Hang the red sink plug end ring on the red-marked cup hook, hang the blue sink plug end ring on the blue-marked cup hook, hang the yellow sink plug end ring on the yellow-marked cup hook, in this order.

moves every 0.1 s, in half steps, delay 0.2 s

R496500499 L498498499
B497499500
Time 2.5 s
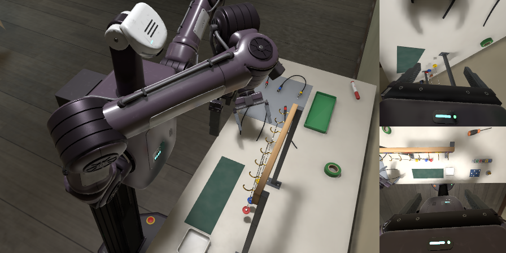C546 R522624378500600500461500408110e464587328 L572732474526565428594467505110e517617518

L496498499 B490498500
B479497500
B469495500
B460493500
B452491500
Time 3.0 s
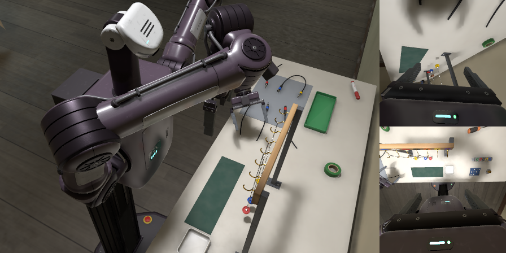C546 R515625380499600500461500408110e455587330 L564732476526565429595468505110e509617520

B445490500
B440490500
B437490500
B436489500
B436488500
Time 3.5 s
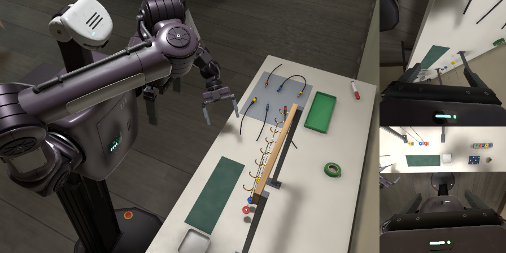C546 R483624387499600500461500408110e425587337 L533732483526565428594467505110e478617527

B437489500
B439490499
B445491499
B452491500
B459493501
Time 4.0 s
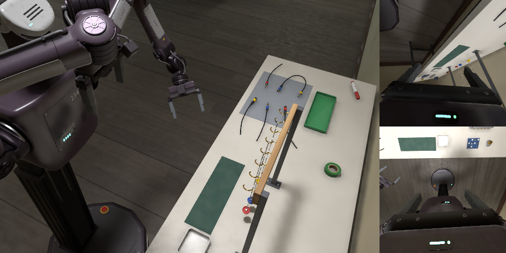C546 R448624395500600500461500408110e392587345 L498732491526565428594467505110e445617535

B468495500
B478496500
B488497500
hold
hold
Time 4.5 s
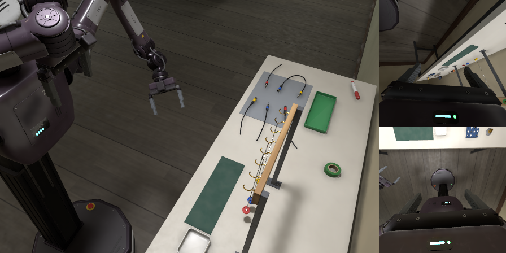C546 R432624399500600500461500408110e376587349 L483732495526565428594467505110e429617539

hold
hold
hold
hold
hold
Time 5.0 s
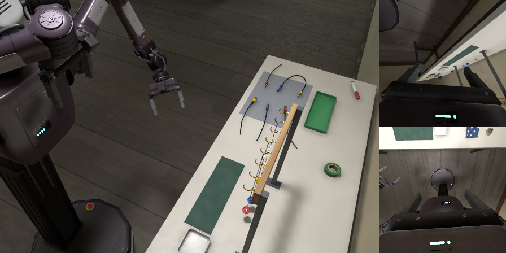C546 R434624398499600500461500408110e376587349 L484732494526565428594468505110e429617538

hold
hold
R498496499 L498496499
R494486500e502488501 L496486499e500490500
R492474497e502474501 L496472499e502476501
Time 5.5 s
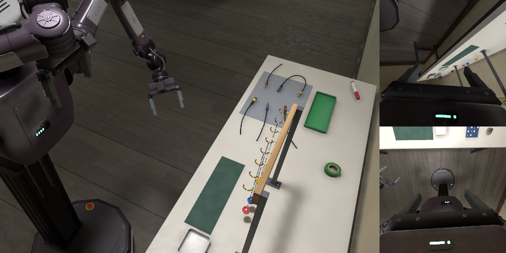C546 R434624398499600500461500408110e376587349 L484732494526565428594468505110e429617538

R494462498e504464501 L496460499e502466501
R496452499e504462499 L496452499e498458499
R496450499e504462499 L496448499e496456499
R496456499e504460501 L498454499e500460500
R496460499e503460503 L498460499e502464501
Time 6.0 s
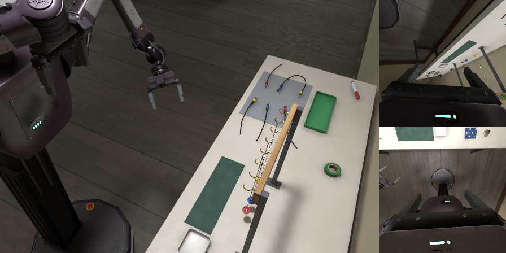C546 R433613398500600500461500408110e376578348 L483721494526565428594468505110e428606538

R496460499e503460503 L498460499e502464501
R496460499e504460501 L497460501e502464501
R496462499e506460502 L496460499e501464503
R496460499e506460502 L496458499e501462503
R496458499e504460501 L496456499e502460501
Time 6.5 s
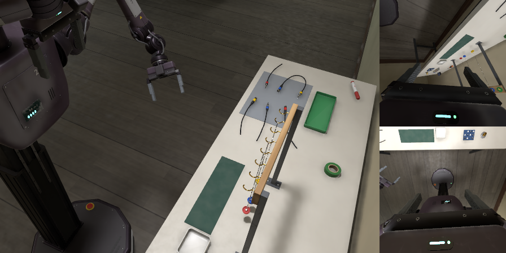C546 R433602398500600500461500408110e376566348 L483710494526565428594468505110e428595538

R496458499e504460501 L498458499e502462501
R494462498e503460503 L498460499e501466503
R496468499e505460504 L496468499e504470506
R496480499e506468507 L496480499e506482507
hold
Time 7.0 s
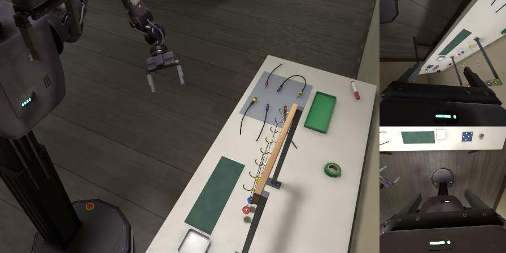C546 R433591398500600500461500408110e376555348 L483699494526565428594467505110e429584538

hold
hold
hold
hold
L509488480495500507460
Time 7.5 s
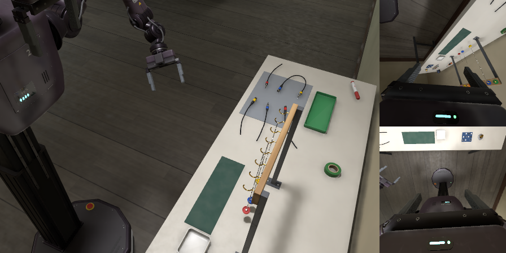C546 R433591398499600500461500408110e376553349 L483699494526565428594468505110e429584538

L525476456490498516460
L538464431487494525460
L548458411482492532500
L552456400476490536500
L552454398471486538460
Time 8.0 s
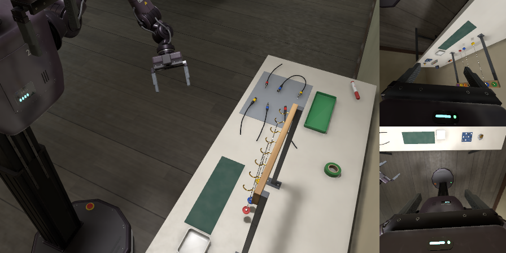C546 R433591398500600500461500408110e376553349 L493691477516560421599490512092e430587540

L554454398464480540460
L557454402459474542460
L560456407452470544469
L563458410447468547500
L563462416443466550500
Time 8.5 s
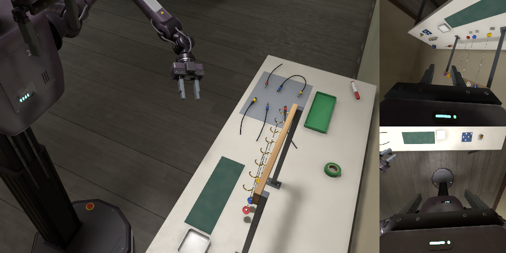C546 R433591399500600500461500408110e376553349 L508680452514535407590534527027e436614546

L561468422443466551500
L555474426443470551500
L551476429443470551500
L548478434445470552500
L544482439446472555500
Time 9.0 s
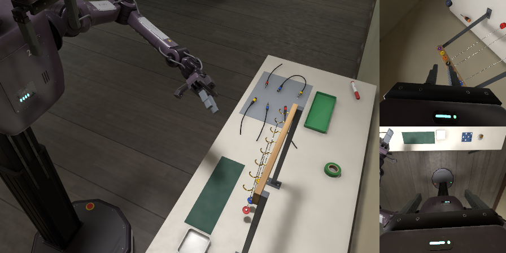C546 R433591398500600500461500408110e376553349 L525672431535495407552584515025e439650538

L540482444443474556500
L536484449443476556500
L530486458445476557500
L528488465445476557500
L522490474443478556500
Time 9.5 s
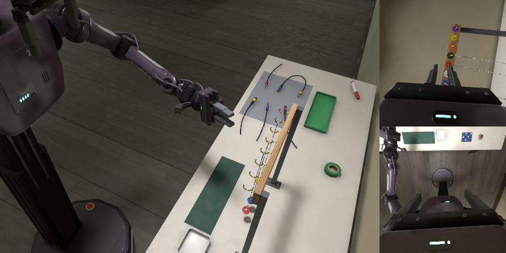C546 R433591398500600500461500408110e376553349 L537667417564477427502596471025e436676519

L518492479443480556500
L514496484445480557500
L514496486444482558500
L512496485446488561500
L509496482448492560500
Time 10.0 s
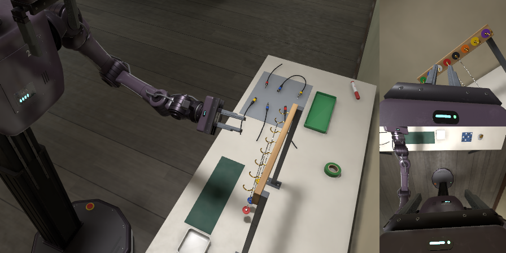C546 R433591398500600500461500408110e376553349 L544666411587487452467557424025e429690496

L506498483457496554500
L504498484466500547500
L501498492477502534500
L497502497486504520500
L496500501494502511500
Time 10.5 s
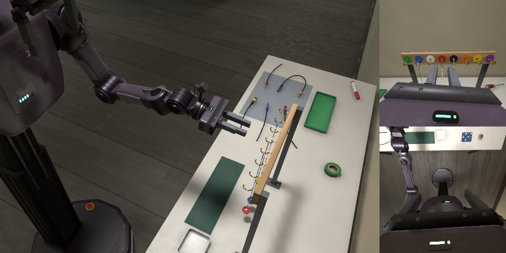C546 R433591398499600500461500408110e376553349 L546666407588513455454504411025e429692481

L496498501498500506500
hold
L498498499
hold
hold
hold
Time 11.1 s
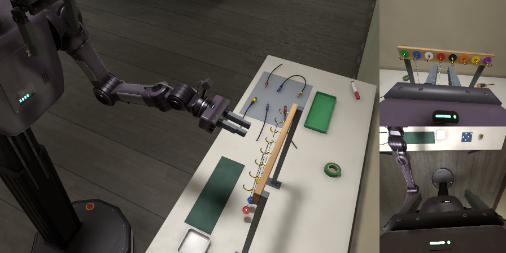C546 R433591398500600500461500408110e376553349 L546666407588516454454500411025e429692480

hold
L496498501
L495496502
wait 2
L496498499
hold
L507512498496500492500
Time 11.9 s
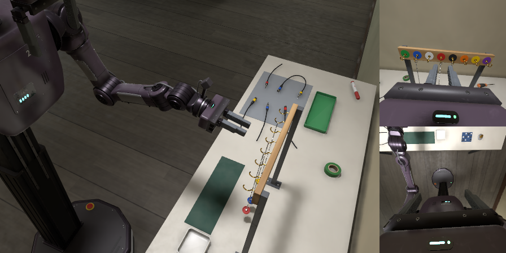C546 R433591398500600500461500408110e376553349 L545666407588516454454500411025e428692480

L527538495490500481500
L543544488487500476500
L549522477489500477500
L548502475492500482500
L541496477
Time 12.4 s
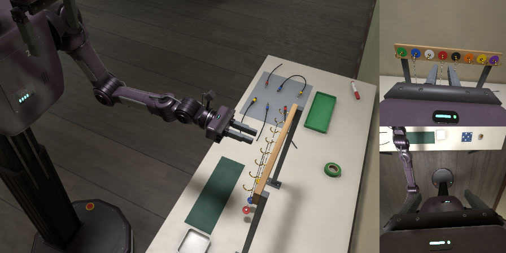C546 R433591398500600500461500408110e376553349 L554673404589499454454500411025e430692478

L530496483
L517496489
L506498496
L501498498
L500498500
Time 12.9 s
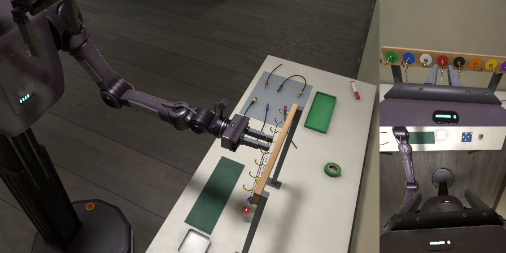C546 R433591398500600500461500408110e376553349 L562673400589495454454500411025e437688473

hold
hold
hold
hold
hold
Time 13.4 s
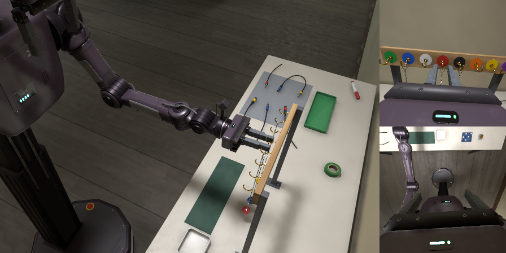C546 R433591398500600500461500408110e376553349 L563673400589495454454500411025e437688473

L497498501500500500485
hold
hold
hold
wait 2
L496496501504500508500
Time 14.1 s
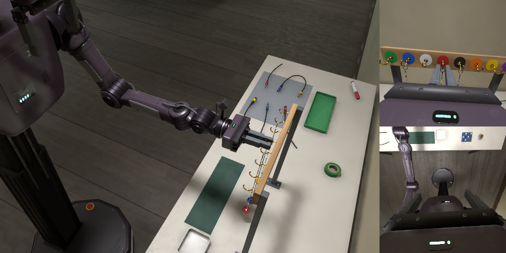C546 R433591398500600500461500408110e376553349 L563673400589495454454500411012e437688473

L495496502511498521500
L494496504517498530500
L492494505517500534500
L490496505517500534500
L490496503517500534500
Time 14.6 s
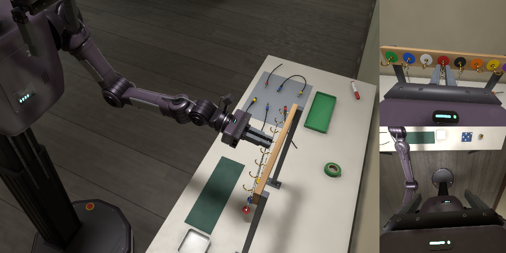C546 R433591398500600500461500408110e376553349 L562673401588518455454500411012e440687472

L491496501517500534500
L493494502517500534500
L493496502517500534500
L493496502517500534500
L493494502517500536500
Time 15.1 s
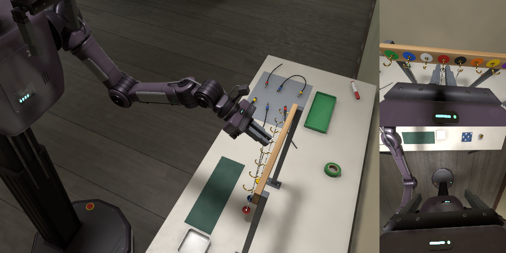C546 R433591398500600500461500408110e376553349 L560672401576552461454500411012e448681465

L493494502517500536500
L495494502517500534500
L495492502517500534500
L496488501514500526500
L495484502
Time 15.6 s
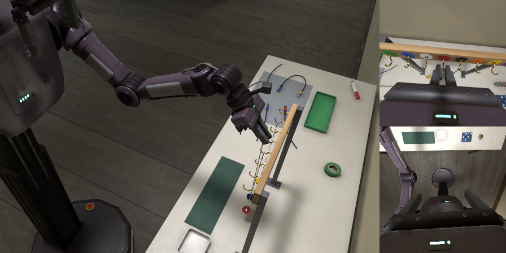C546 R433591398500600500461500408110e376553349 L560671402554579472454500411012e458667454

L490482503
L485480505500500500500
L492484516
L505492532
L516498542
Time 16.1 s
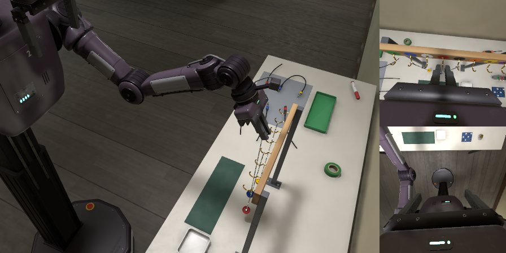C546 R433591398500600500461500408110e376553349 L558667403550583474454500411012e459664452

L521498546
L519498537
L506498517
L499498504
hold
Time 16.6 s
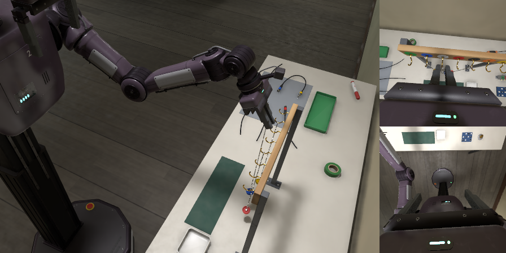C546 R434591398499600500461500408110e376553349 L563667413550583474454500411012e461663455

hold
hold
hold
hold
hold
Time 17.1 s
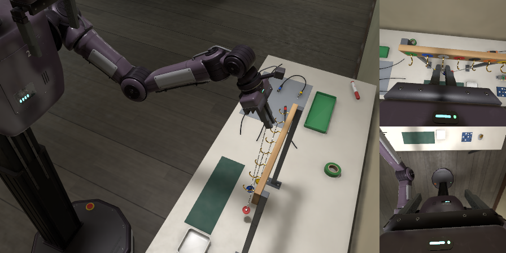C546 R433591398500600500461500408110e376553349 L563667413550583474454500411012e461663455

hold
L501508496
L505516493
L503516497
L501512498499500497500
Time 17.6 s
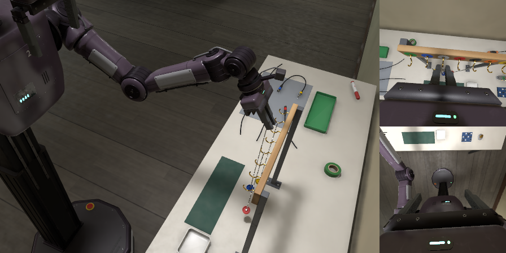C546 R433591398500600500461500408110e376553349 L564669412550583474454500411012e461663455

L500510500493500485500
L498506499487500472500
L496506501483500466500
L498502499481500465500
L501502498483500466500
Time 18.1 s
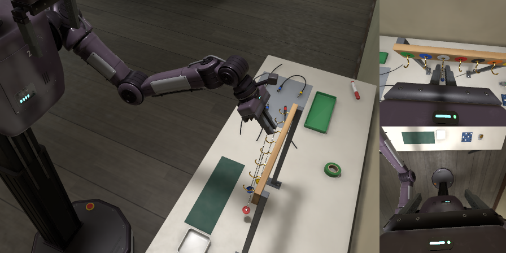C546 R433591398499600500461500408110e376553349 L565672411563570468454500411012e454673459

L503504497483500466500
L505506498483500466500
L505504498483500466500
L504504495483500466500
L504502495485500467500
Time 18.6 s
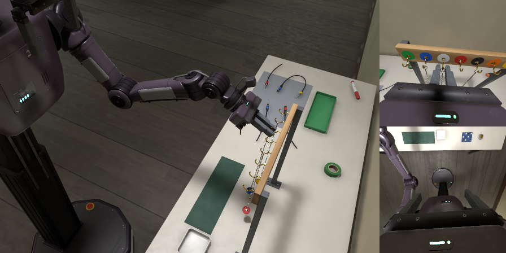C546 R433591398499600500461500408110e376553349 L566673411581541458454500411012e444684467

L501500498490500479500
hold
hold
hold
hold
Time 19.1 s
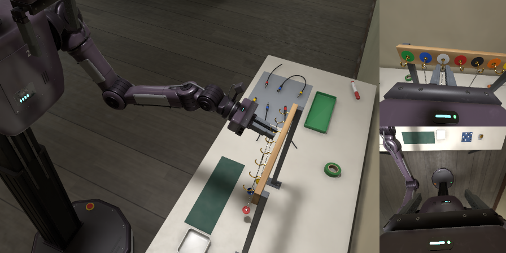C546 R433591398500600500461500408110e376553349 L567674410586524456454500411012e440686469

hold
L498500499
hold
hold
hold
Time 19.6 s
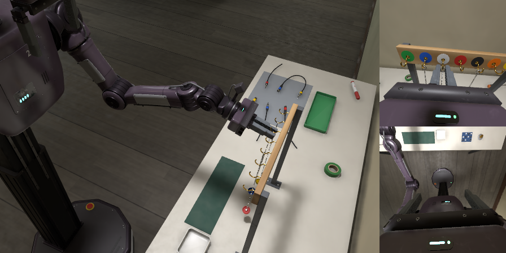C546 R433591398500600500461500408110e376553349 L567674410586524456454500411012e440686469

hold
hold
L498500499500500500513
hold
hold
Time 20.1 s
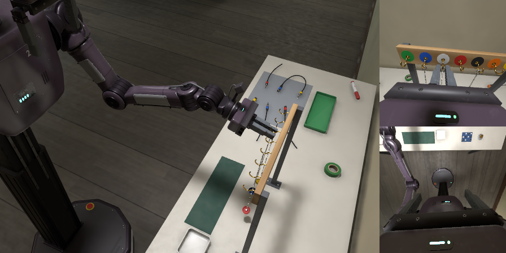C546 R433591398500600500461500408110e376553349 L567674410586524456454500411012e440686469

hold
hold
hold
L490494503498500495500
L475490510492500482500
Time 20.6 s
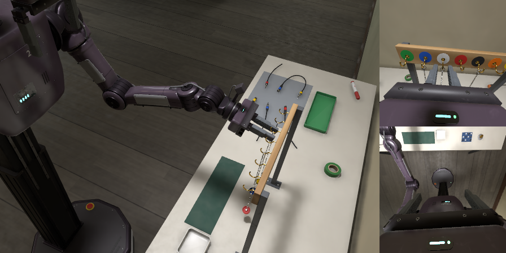C546 R433591398499600500461500408110e376553349 L567674410586524456454500411025e440686469

L459488513485500471500
L452494504483500466500
L451500488484500469500
L456500463490500481500
L463498444
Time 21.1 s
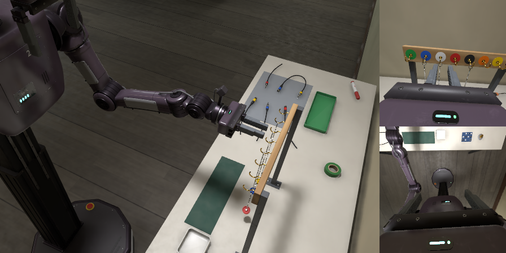C546 R433591399500600500461500408110e376553349 L558673411589498454454500411025e427692472

L468498437
L473498439
L489498449
L506498462
L522498474
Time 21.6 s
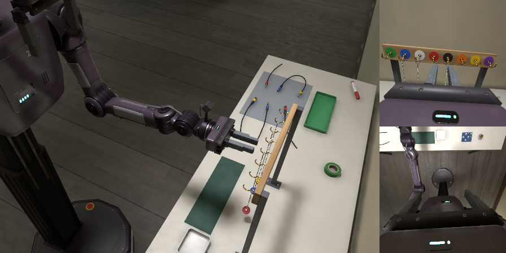C546 R433591398500600500461500408110e376553349 L551673395589495455454500411025e424692464

L532498482
L526498488
L513498494
L503498499
hold
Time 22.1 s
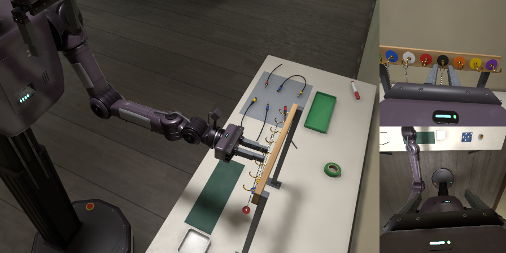C546 R433591398499600500461500408110e376553349 L558673390589495455454500411025e430689460

hold
hold
hold
hold
hold
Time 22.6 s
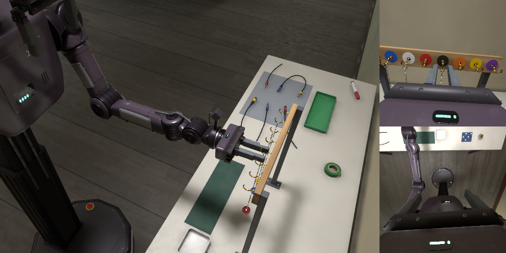C546 R433591398500600500461500408110e376553349 L557673390589495454454500411025e430689460

hold
L495496502
hold
hold
hold
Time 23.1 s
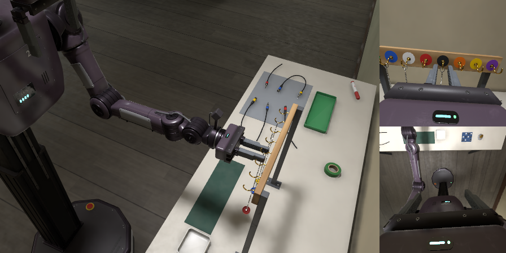C546 R433591398500600500461500408110e376553349 L557673390589495455454500411025e430689460

L499498502500500500485
hold
hold
hold
hold
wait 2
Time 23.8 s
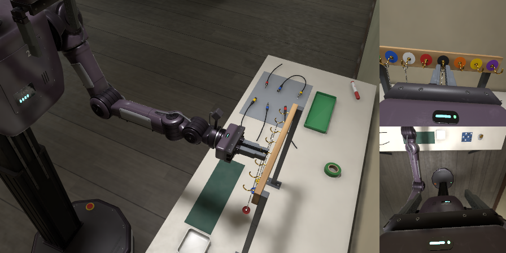C546 R433591398500600500461500408110e376553349 L557673390589495454454500411012e430689460

L496496501505500510500
L495496502513500524500
L494496504516500531500
L490496503517500534500
L490496503517500534500
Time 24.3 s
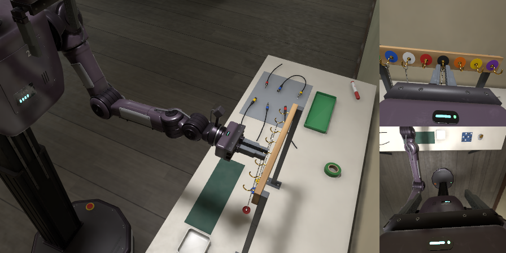C546 R433591398500600500461500408110e376553349 L557673390589508455454500411012e431688459

L492496504517500534500
L492494504517500534500
L492494504517500534500
L492496504517500534500
L495496502517500534500
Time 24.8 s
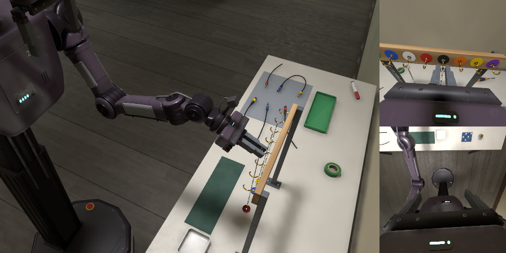C546 R433591398500600500461500408110e376553349 L555672391580543459455500411012e440683454

L495494502517500534500
L495494502517500534500
L495494502517500534500
L495492502517500534500
L495488502513500524500
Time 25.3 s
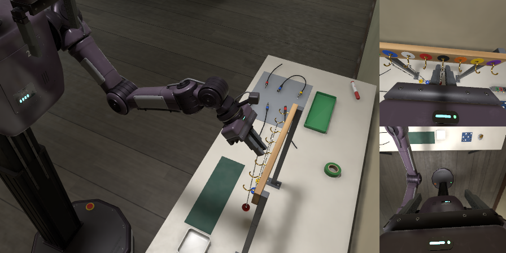C546 R433591398500600500461500408110e376553349 L555671391561573469454500411012e452670449

L495484502505500510500
L490482505
L486480508
L494486521
L508494537
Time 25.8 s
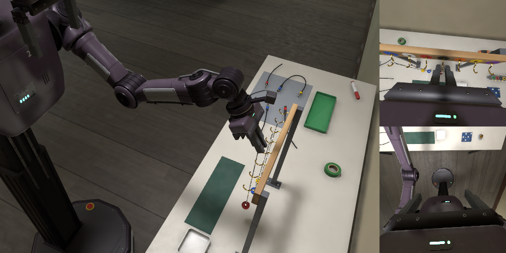C546 R433591398500600500461500408110e376553349 L553668392550583474454500411012e457664447

L518498543
L522500544
L515500533
L505498515
hold
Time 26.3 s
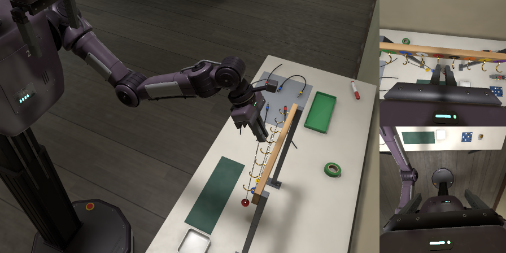C546 R433591398500600500461500408110e376553349 L557667402550583474455500411012e458665450

hold
hold
hold
hold
hold
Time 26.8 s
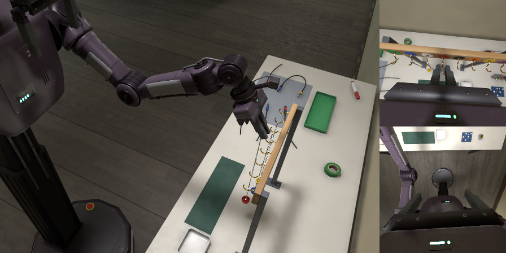C546 R433591398500600500461500408110e376553349 L558667402550583474454500411012e458664450

hold
hold
L503506499
L508514496
L506516496
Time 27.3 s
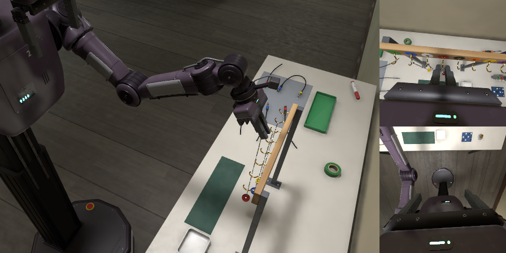C546 R433591398500600500461500408110e376553349 L558667402550583474454500411012e458664450

L501514498499500497500
L498510499493500485500
L498506499487500472500
L498504499483500466500
L500502500483500466500
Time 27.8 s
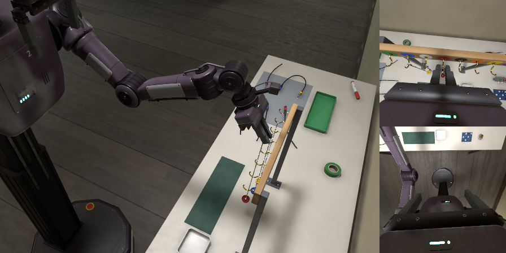C546 R433591398499600500461500408110e376553349 L560671401556578471454500411012e453670451

L500504500483500466500
L503504499483500466500
L505504498483500466500
L505504498483500466500
L505504498483500466500
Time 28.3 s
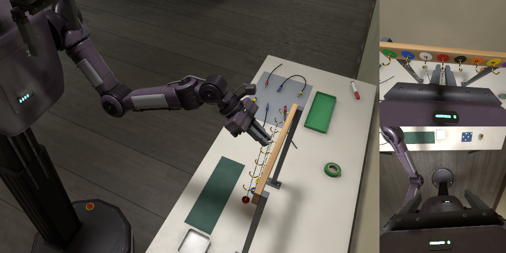C546 R433591398500600500461500408110e376553349 L561673401577550461454500411012e439682453

L503502497485500467500
L501500498490500479500
hold
hold
hold
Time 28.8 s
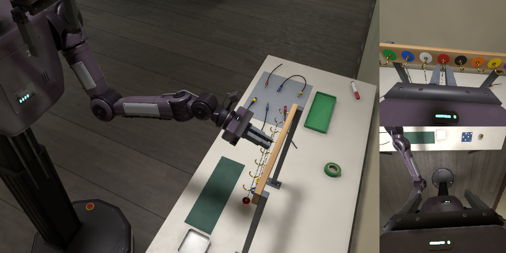C546 R433591398500600500461500408110e376553349 L562674400586524456454500411012e433686454

hold
hold
hold
hold
L497498501498500499513
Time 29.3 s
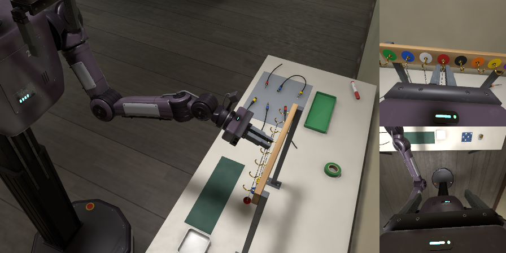C546 R433591398500600500461500408110e376553349 L562674400586524456454500411012e433686454

hold
L497498501500500500500
hold
hold
hold
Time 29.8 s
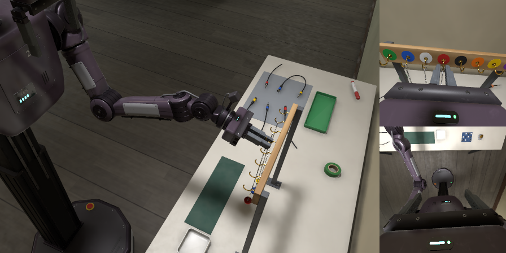C546 R433591398500600500461500408110e376553349 L562674400586524456454500411012e432686454

hold
hold
L492496504498500495500
L478492513492500482500
L465490526485500471500e461528537
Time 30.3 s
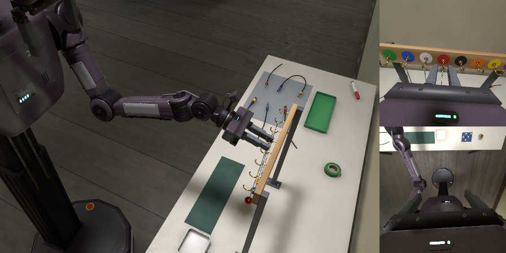C546 R433591398500600500461500408110e376553349 L562673400586524456454500411025e432687454

L464496536483500466500e461528548
L477500545484500469500
L503500555490500481500
L525500560
L532500563
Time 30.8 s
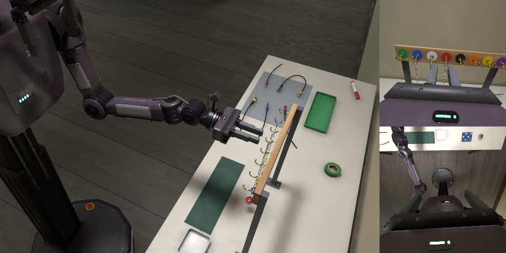C546 R433591398500600500461500408110e376553349 L556673409589496455454500411025e423692464

L532500557
L531496537
L532496516
L534496495
L533498485
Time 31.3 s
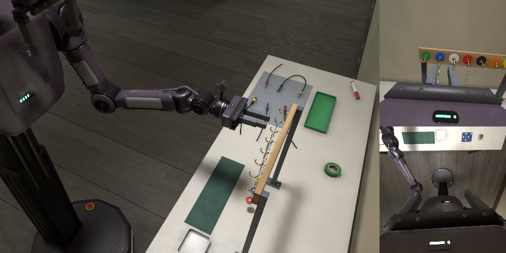C546 R433591398499600500461500408110e376553349 L565673423589494454454500411025e431691470

L523500485
L512498491
L503498497
hold
hold
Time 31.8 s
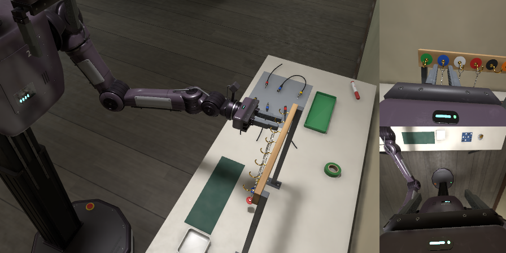C546 R433591398499600500461500408110e376553349 L573673420589494455455500411025e437688468

hold
hold
hold
hold
L496496499
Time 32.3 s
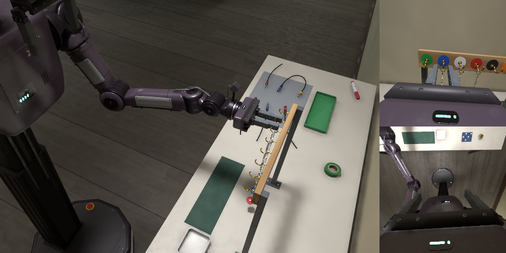C546 R433591398500600500461500408110e376553349 L573673420589495455455500411025e437688468

hold
L496498499
L496498499
hold
hold
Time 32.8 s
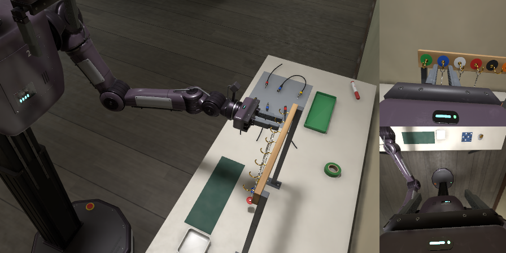C546 R433591398500600500461500408110e376553349 L573673420589495455454500411025e437688468

L498498499500500500485
hold
hold
hold
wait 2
L496498501503500503500
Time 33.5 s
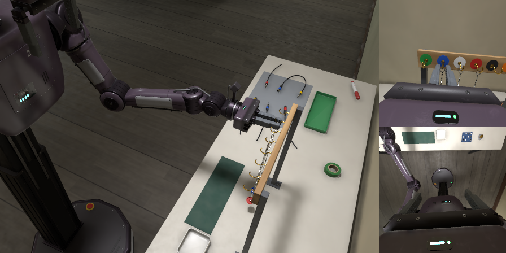C546 R433591398500600500461500408110e376553349 L573673420589495455455500411011e437688468

L496496501509500516500
L493496502515500529500
L490494503517500534500
L490494503517500534500
L492496504517500534500
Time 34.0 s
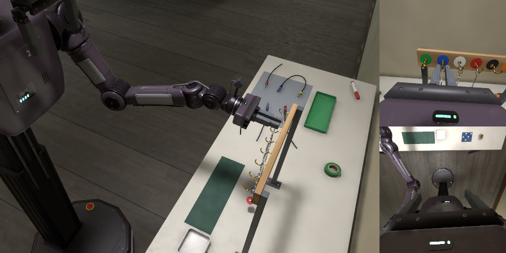C546 R433591398500600500461500408110e376553349 L572673420588516455454500411012e439687468

L492494504517500534500
L493494502517500534500
L493496502517500534500
L493496502517500534500
L493494502517500534500
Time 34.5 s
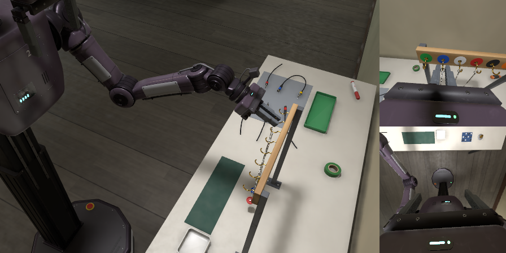C546 R433591398500600500461500408110e376553349 L571672421577550461454500411012e449680466

L493494502517500534500
L494494500517500534500
L496492501517500534500
L494490500516500531500
L493486502
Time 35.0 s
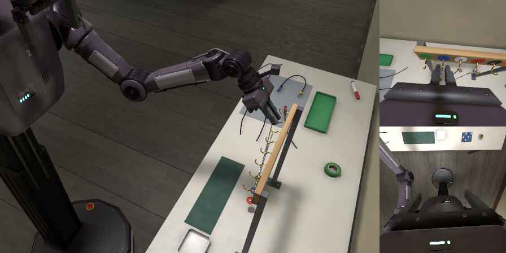C546 R433591398500600500461500408110e376553349 L570671421556578471454500411012e461666460

L492482504
L487482506500500500500
L478482503
L459488489498500495500
L448494473495500490500
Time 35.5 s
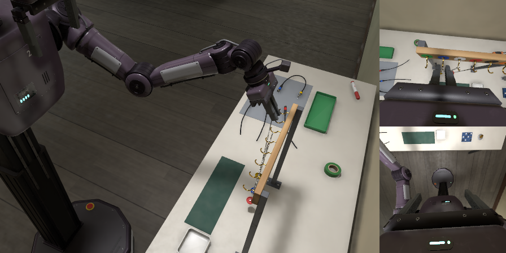C546 R433591398500600500461500408110e376553349 L568667422550583474454500411012e463662458

L446498457496500492500
L453498449498500495500
L459500442
L468500443
L475498457
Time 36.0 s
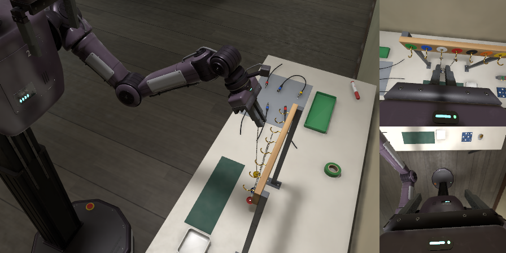C546 R433591398500600500461500408110e376553349 L555667410555579472455500411012e455671456

L482498468
L489498471501502503500
L496498471501502504500
L498498471501500504500
L498498470503500503500
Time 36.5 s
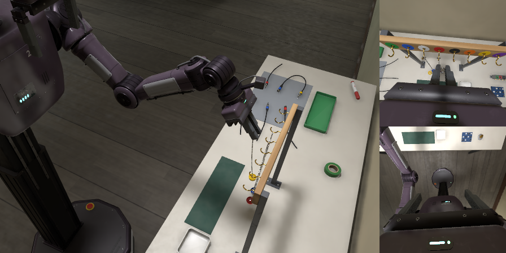C546 R433591398500600500461500408110e376553349 L551667400553580472454500411012e455670453

L502496467502500505500
L505498468502500505500
L503498480
hold
L496498501500500500500
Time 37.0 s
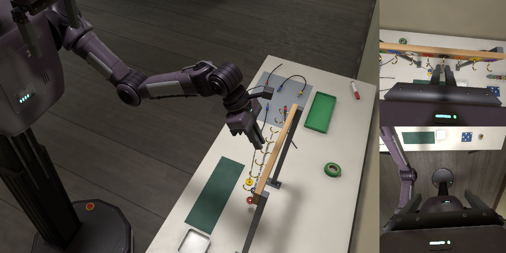C546 R433591398500600500461500408110e376553349 L553667392550583474454500411012e458664450

L495498502
hold
hold
hold
hold
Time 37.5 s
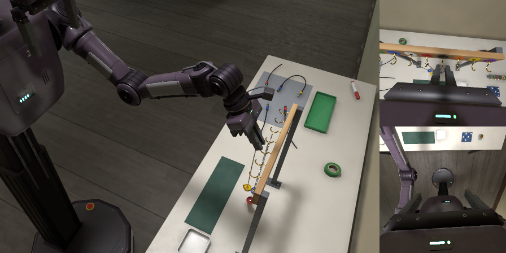C546 R433591398500600500461500408110e376553349 L552667392550583474454500411012e458664450

hold
L503506499
L507514498
L507516498
L503512499499500497500
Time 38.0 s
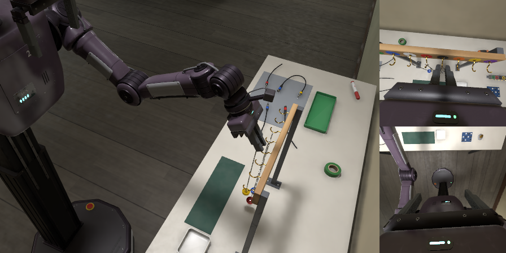C546 R433591398500600500461500408110e376553349 L554669392550583475454500411012e459663450

L500510500492500486500
L499508502484500473500
L499504502483500466500
L498502499483500464500
L500504500483500466500
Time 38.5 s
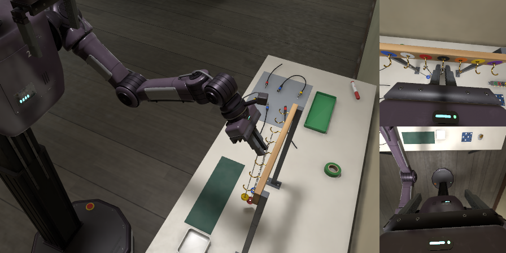C546 R433591398500600500461500408110e376553349 L555671391563570468454500411012e454672457

L503506499483500466500
L503504497483500466500
L504504495483500466500
L506502496483500466500
L505502498484500469500
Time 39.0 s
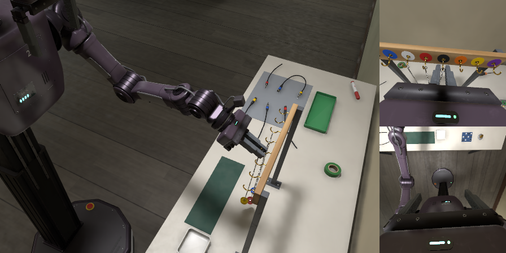C546 R433591398500600500461500408110e376553349 L556673390581541458454500411012e449681473

L500500500490500479500
hold
hold
L498498499
hold
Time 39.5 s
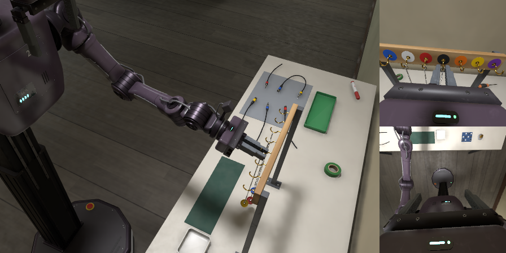C546 R433591398500600500461500408110e376553349 L557674390586524456454501411012e447683476

hold
hold
L497498501500500500513
hold
hold
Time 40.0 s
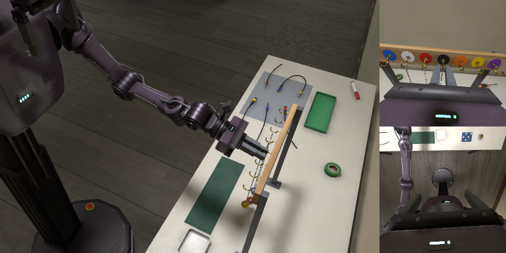C546 R433591398500600500461500408110e376553349 L557673390586524456454500411012e447683476

hold
hold
L485494507493500489500
L468490518486500476500
L463494531485500467500
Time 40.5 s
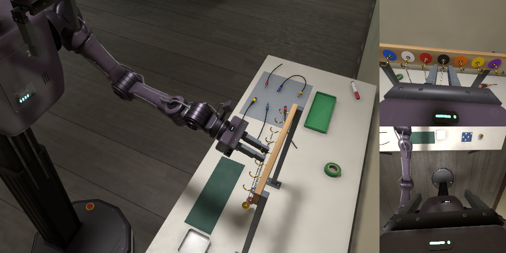C546 R433591398499600500461500408110e376553349 L556673391587521455454500411025e446683477

L468498540483500464500
L490502550488500474500
L515502557495500490500
L529498562
L531500560
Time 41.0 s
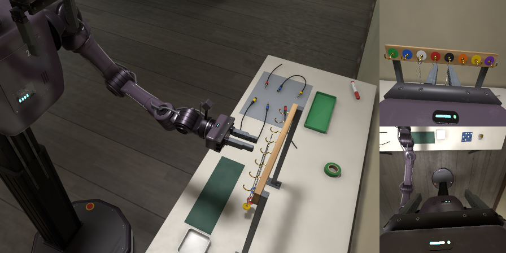C546 R433591398500600500461500408110e376553349 L552673403589495455455501411025e438687489

L532498546
L533498527
L535496504
L535498487
L528498482
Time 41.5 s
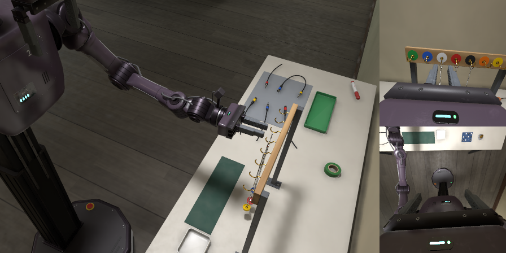C546 R433591399500600500461500408110e376553349 L563673413589495455455500411025e442684492

L517498487500500500500
L505496493
L498496499
hold
hold
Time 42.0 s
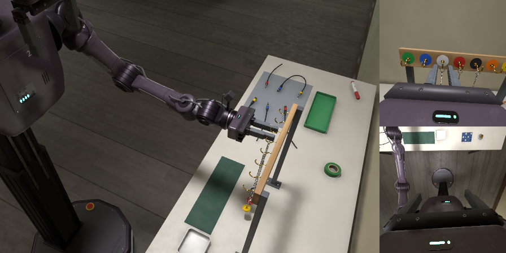C546 R433591398500600500461500408110e376553349 L568673410589495454454500411025e445683488

hold
hold
hold
hold
hold
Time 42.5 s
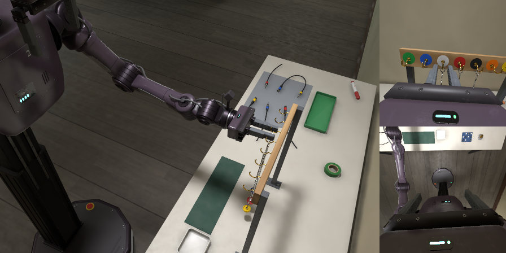C546 R433591398500600500461500408110e376553349 L568673410589495454454500411025e446683488

L496498501500500500485
hold
hold
L498498499
hold
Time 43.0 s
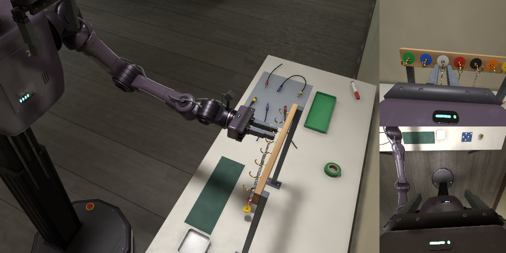C546 R433591398500600500461500408110e376553349 L567673410589495454454500411011e445683488

L496498501506500513500
L493496502514500526500
L493494502516500531500
L491494501517500534500
L490496503517500534500e531476496
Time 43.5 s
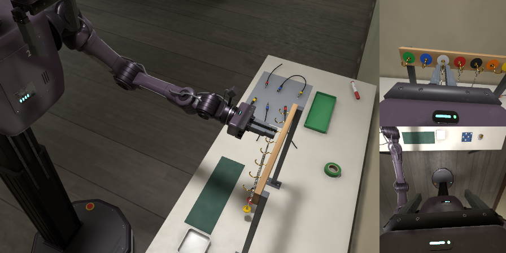C546 R433591398499600500461500408110e376553349 L567673410588513455454500411012e448681490

L490496503517500534500
L492494504519500535500
L491494501519502535500
L493494502517500534500
L494494500517500536500
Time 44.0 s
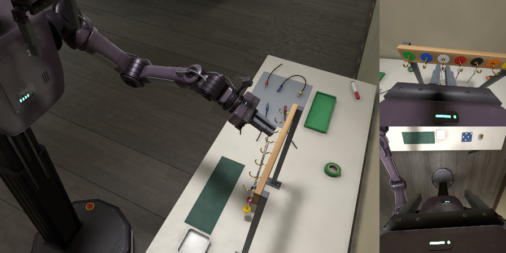C546 R433591398500600500461500408110e376553349 L565672411578548460454501411012e455675485

L494494500517500536500
L494494500517500534500
L494494500517500534500
L494490500518500532500
L494486500511500521500
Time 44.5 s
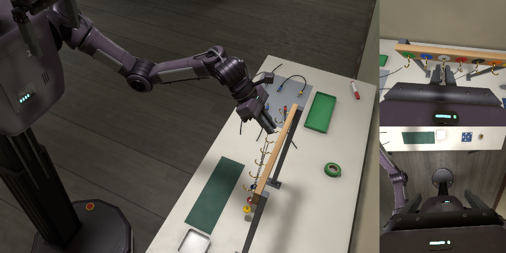C546 R433591398500600500461500408110e376553349 L565671412555579472455500411012e465663466

L493482502504500508500
L488482504
L486480510
L496488522
L508494535
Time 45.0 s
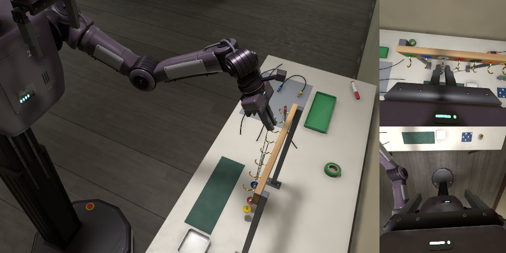C546 R433591398500600500461500408110e376553349 L563667413550583474454500411012e467657460

L518498543
L520498544
L513498528
L503498510
L496496501
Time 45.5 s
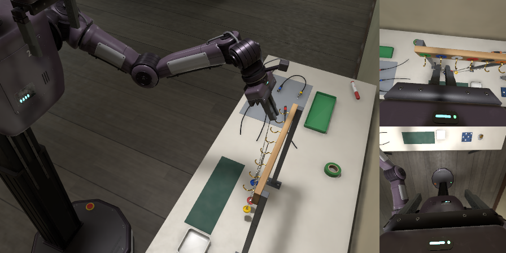C546 R434591398499600500461500408110e376553349 L568667422550583474454500411012e469656464

hold
hold
hold
hold
hold
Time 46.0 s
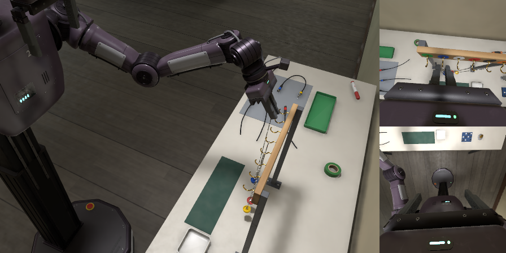C546 R433591398500600500461500408110e376553349 L568667422550583474454500411012e469656464

L496498501
hold
L499502497
L504510495
L504514495
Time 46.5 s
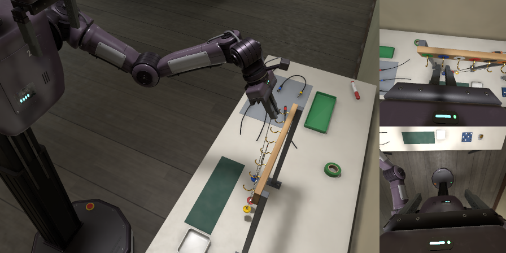C546 R433591398500600500461500408110e376553349 L568667422550583474454500411012e469656464

L501514498
L498512499496500492500
L498508499489500479500
L498506499484500469500
L498504499483500466500
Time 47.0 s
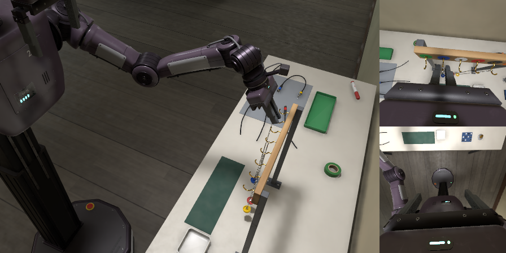C546 R433591398499600500461500408110e376553349 L570671422556578471455500411012e466661469

L498502499483500466500
L499504496483502466500
L502504494483502464500
L504502495483500464500
L504502495481500465500
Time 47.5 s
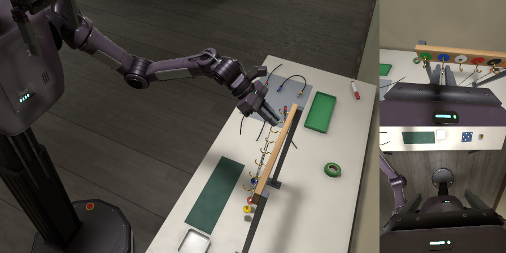C546 R433591399500600500461500408110e376553349 L571673421577551460454500411012e456675484

L504502495481500465500
L503502497486500474500
L501500498494500487500
hold
L496498499
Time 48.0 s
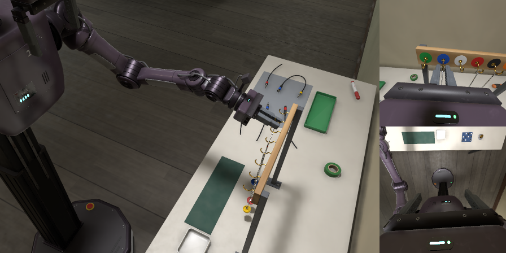C546 R433591398500600500461500408110e376553349 L572674420586524455454500411012e449680490

hold
hold
hold
hold
L496498499500500500513
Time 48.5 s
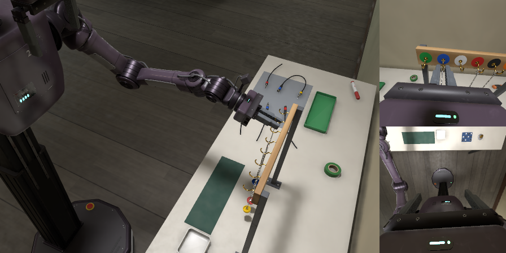C546 R433591398500600500461500408110e376553349 L572674420586524455454500411012e449680490

hold
hold
hold
hold
hold
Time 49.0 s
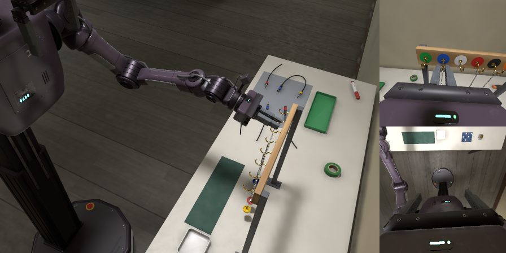C546 R433591398500600500461500408110e376553349 L572674420586524455454500411025e449680490

L491496501498500495500
L476490508492500482500
L459488513486500469500
L449494505483500466500
L447500487484500469500
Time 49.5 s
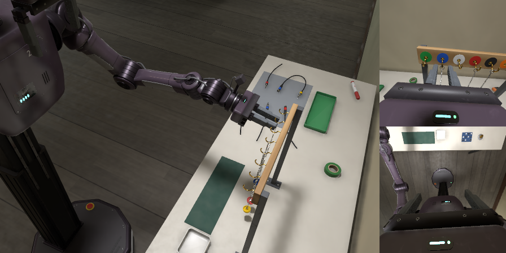C546 R433591398499600500461500408110e376553349 L568673422588511454454500411025e443684493

L454500457
L460498434498498495500
L462498424
L461500426
L460498430
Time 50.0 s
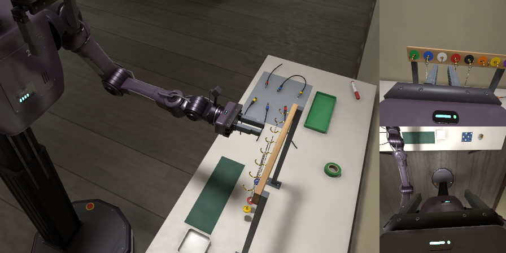C546 R433591398499600500461500408110e376553349 L556673410589495455454500411025e434689487

L465496434e501502462
L486496446
L508498460
L526500471
L533498480
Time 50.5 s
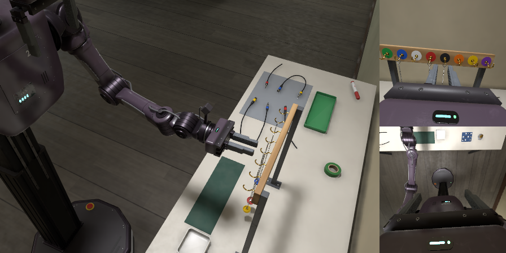C546 R433591398500600500461500408110e376553349 L551673393589495455455500411025e435690477

L524498487
L510498495
L502496501
L497494501
hold
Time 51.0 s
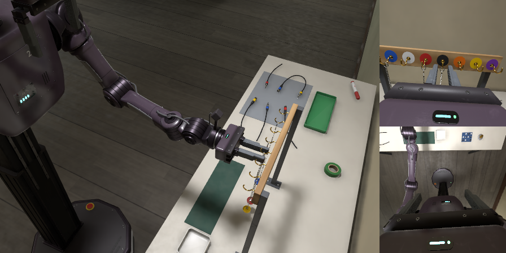C546 R433591398500600500461500408110e376553349 L557673390589495455455500411025e439687472

hold
hold
hold
L497498501500500500485
hold
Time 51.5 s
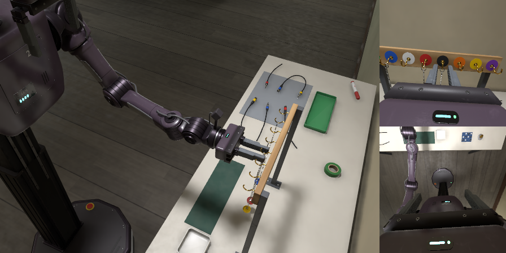C546 R433591398499600500461500408110e376553349 L557673390589495455455500411025e439687472

hold
hold
hold
L497498501505500508500
L495496502513500524500
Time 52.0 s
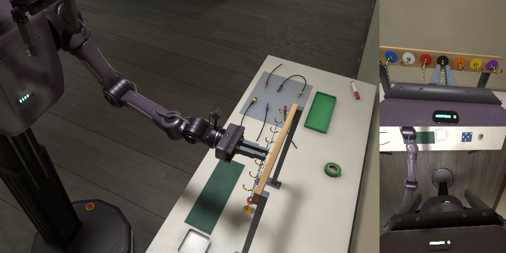C546 R433591398500600500461500408110e376553349 L557673390589495455455500411012e439687472

L492494504516500531500
L492494505517500534500
L492496504517500534500
L490496503517500534500
L491498501517500534500
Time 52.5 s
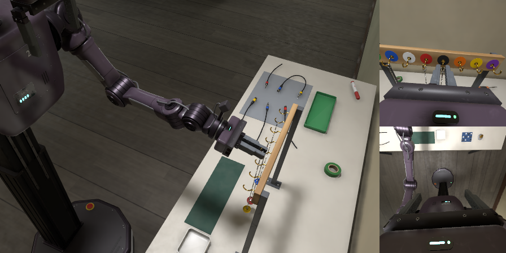C546 R433591398500600500461500408110e376553349 L556672391585530457455500411012e443685471

L493494502517500534500
L495494502517500534500
L495496502517500534500
L495496502517500534500
L495494502517500534500
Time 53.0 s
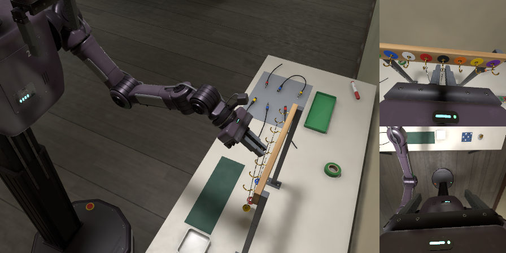C546 R433591398500600500461500408110e376553349 L555672391570562465455500411012e450678461

L495492502517500534500
L495492502517500534500
L494488500513500524500
L493484502505500510500
L490482505
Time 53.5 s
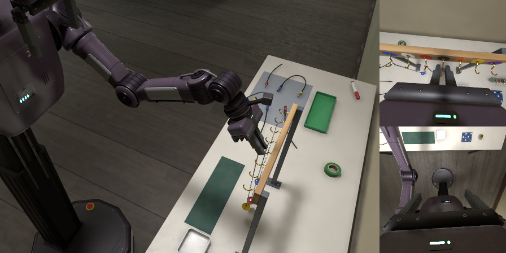C546 R433591398500600500461500408110e376553349 L554670391550582474454500411012e458664450

L486480508
L481486493
L476494472
L472496454
L469496444
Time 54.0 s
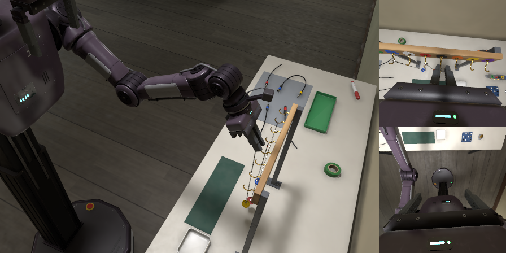C546 R433591398500600500461500408110e376553349 L551667389549583474454500411012e457664448

L467498439
L466500441
L473498456
L484496475
L493498491
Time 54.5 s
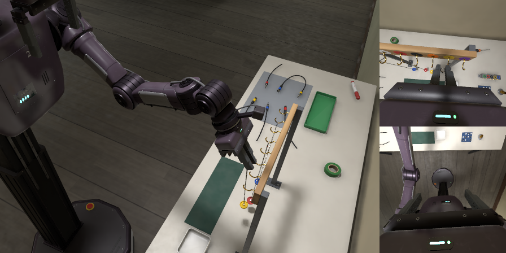C546 R433591398500600500461500408110e376553349 L543667374550583475454500411012e456661443

hold
L499500502
hold
hold
hold
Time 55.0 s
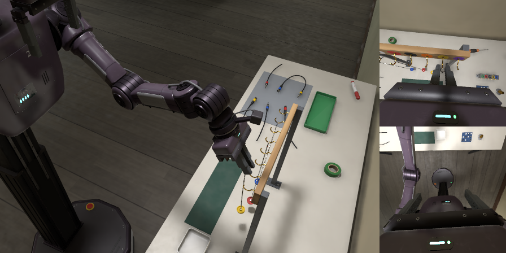C546 R433591398500600500461500408110e376553349 L543667372550583475454500411012e456661443

hold
hold
L496498505
hold
hold
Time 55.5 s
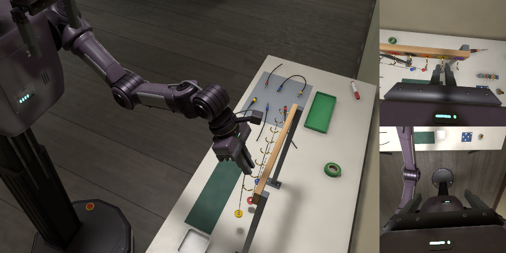C546 R433591398500600500461500408110e376553349 L542667372550583475454500411012e456661443

hold
hold
hold
hold
L504506499
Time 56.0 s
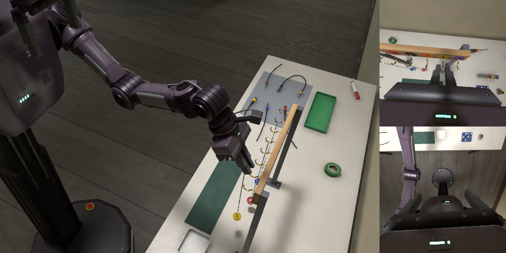C546 R433591398500600500461500408110e376553349 L542667372550583475454500411012e456661443

L508514496
L505516498
L502514501499500497500
L501512503493500485500
L499506502485500471500
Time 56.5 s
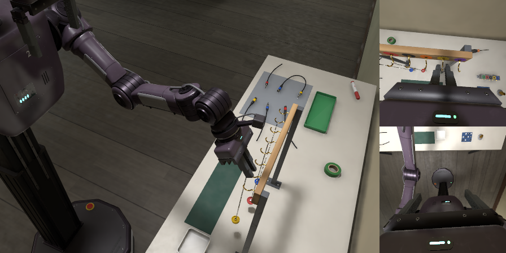C546 R433591398500600500461500408110e376553349 L544670371551582474454500411012e456661443

L499504502483500466500
L499502502483500466500
L500504500483500466500
L503506499483500466500
L503506497483502466500
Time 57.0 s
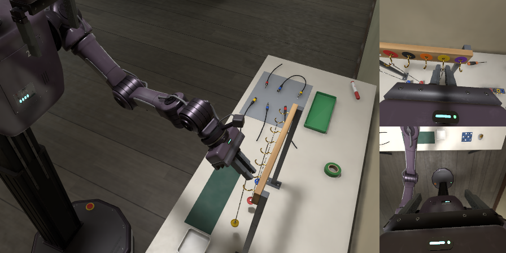C546 R433591398500600500461500408110e376553349 L545672371574556463455500411012e453674457

L503504497483502466500
L505502498483500466500
L505500498484500469500
L500502500490500479500e502500513
L497500501
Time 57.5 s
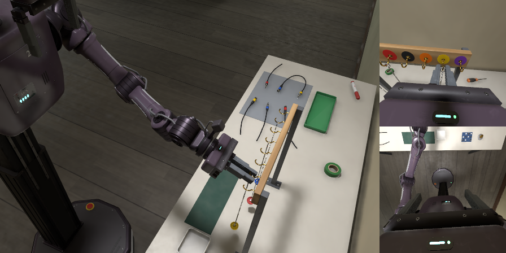C546 R433591398500600500461500408110e376553349 L547673370585528456454500411012e452678468

hold
hold
hold
hold
L498498499
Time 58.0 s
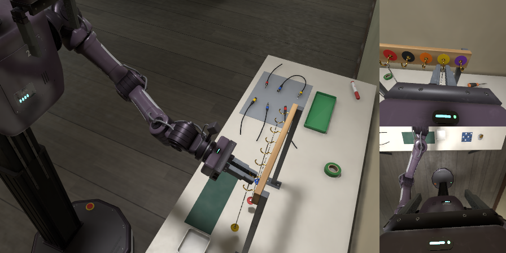C546 R433591398500600500461500408110e376553349 L547673370586524456454501411012e452678469

L499498497
hold
hold
hold
hold
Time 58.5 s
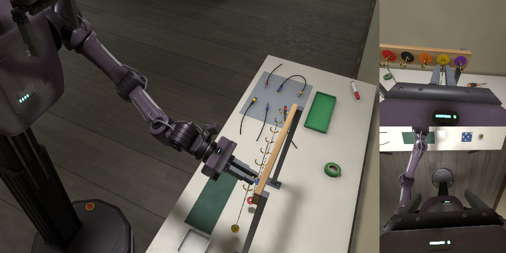C546 R433591398500600500461500408110e376553349 L547673370586524456454501411012e452678469

hold
hold
L497500501500500500513
hold
hold
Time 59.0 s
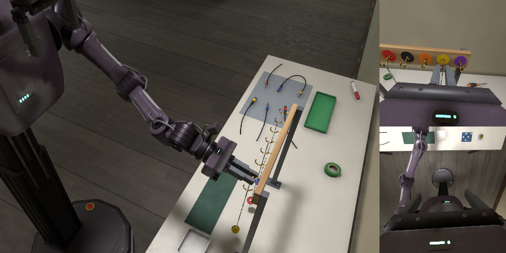C546 R433591398500600500461500408110e376553349 L547673370586524456454501411012e452678469

hold
hold
hold
L492494504
L476492513499500502500
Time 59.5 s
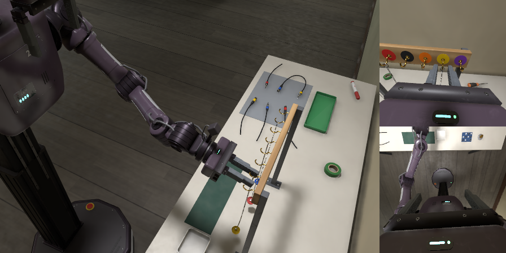C546 R433591398500600500461500408110e376553349 L547674370586524456454501411025e452678469

L458492523501500504540
L440494531502500505540
L429502536504500508540
L427510537504500508540
L429514536505500508540e485510541
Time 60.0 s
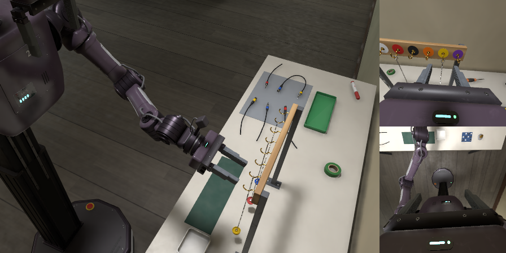C546 R433591398500600500461500408110e376553349 L534673376585529456454500411067e448682477

L440520531505498508528
L453520523504498508500
L467518515502500505500
L479512510503500503500
hold
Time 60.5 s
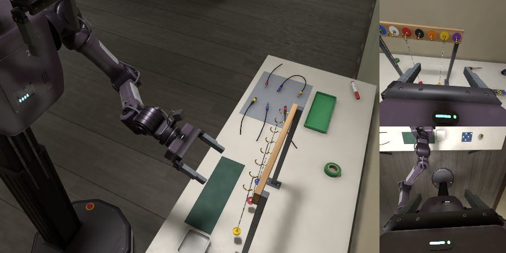C546 R433591398500600500461500408110e376553349 L519679384583537457454500411110e444684486

L496500501
hold
hold
hold
hold
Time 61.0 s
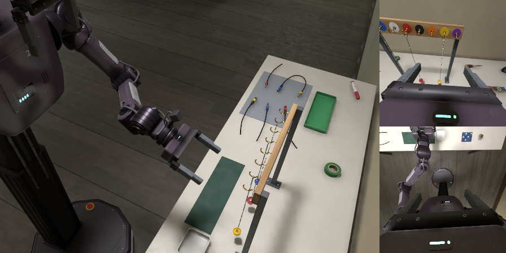C546 R433591398500600500461500408110e376553349 L519679384583537458454500411110e444684486

hold
hold
hold
hold
L497498501
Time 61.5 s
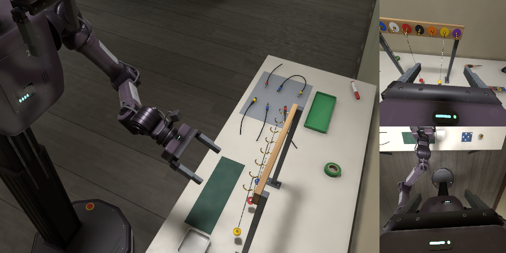C546 R433591398500600500461500408110e376553349 L519679384583537458454500411110e444684486

hold
hold
hold
hold
hold
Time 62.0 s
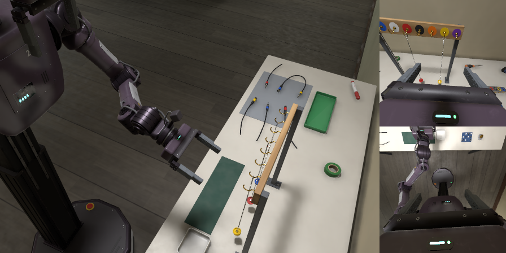C546 R433591398500600500461500408110e376553349 L519679384583537458454500411110e444684486

done
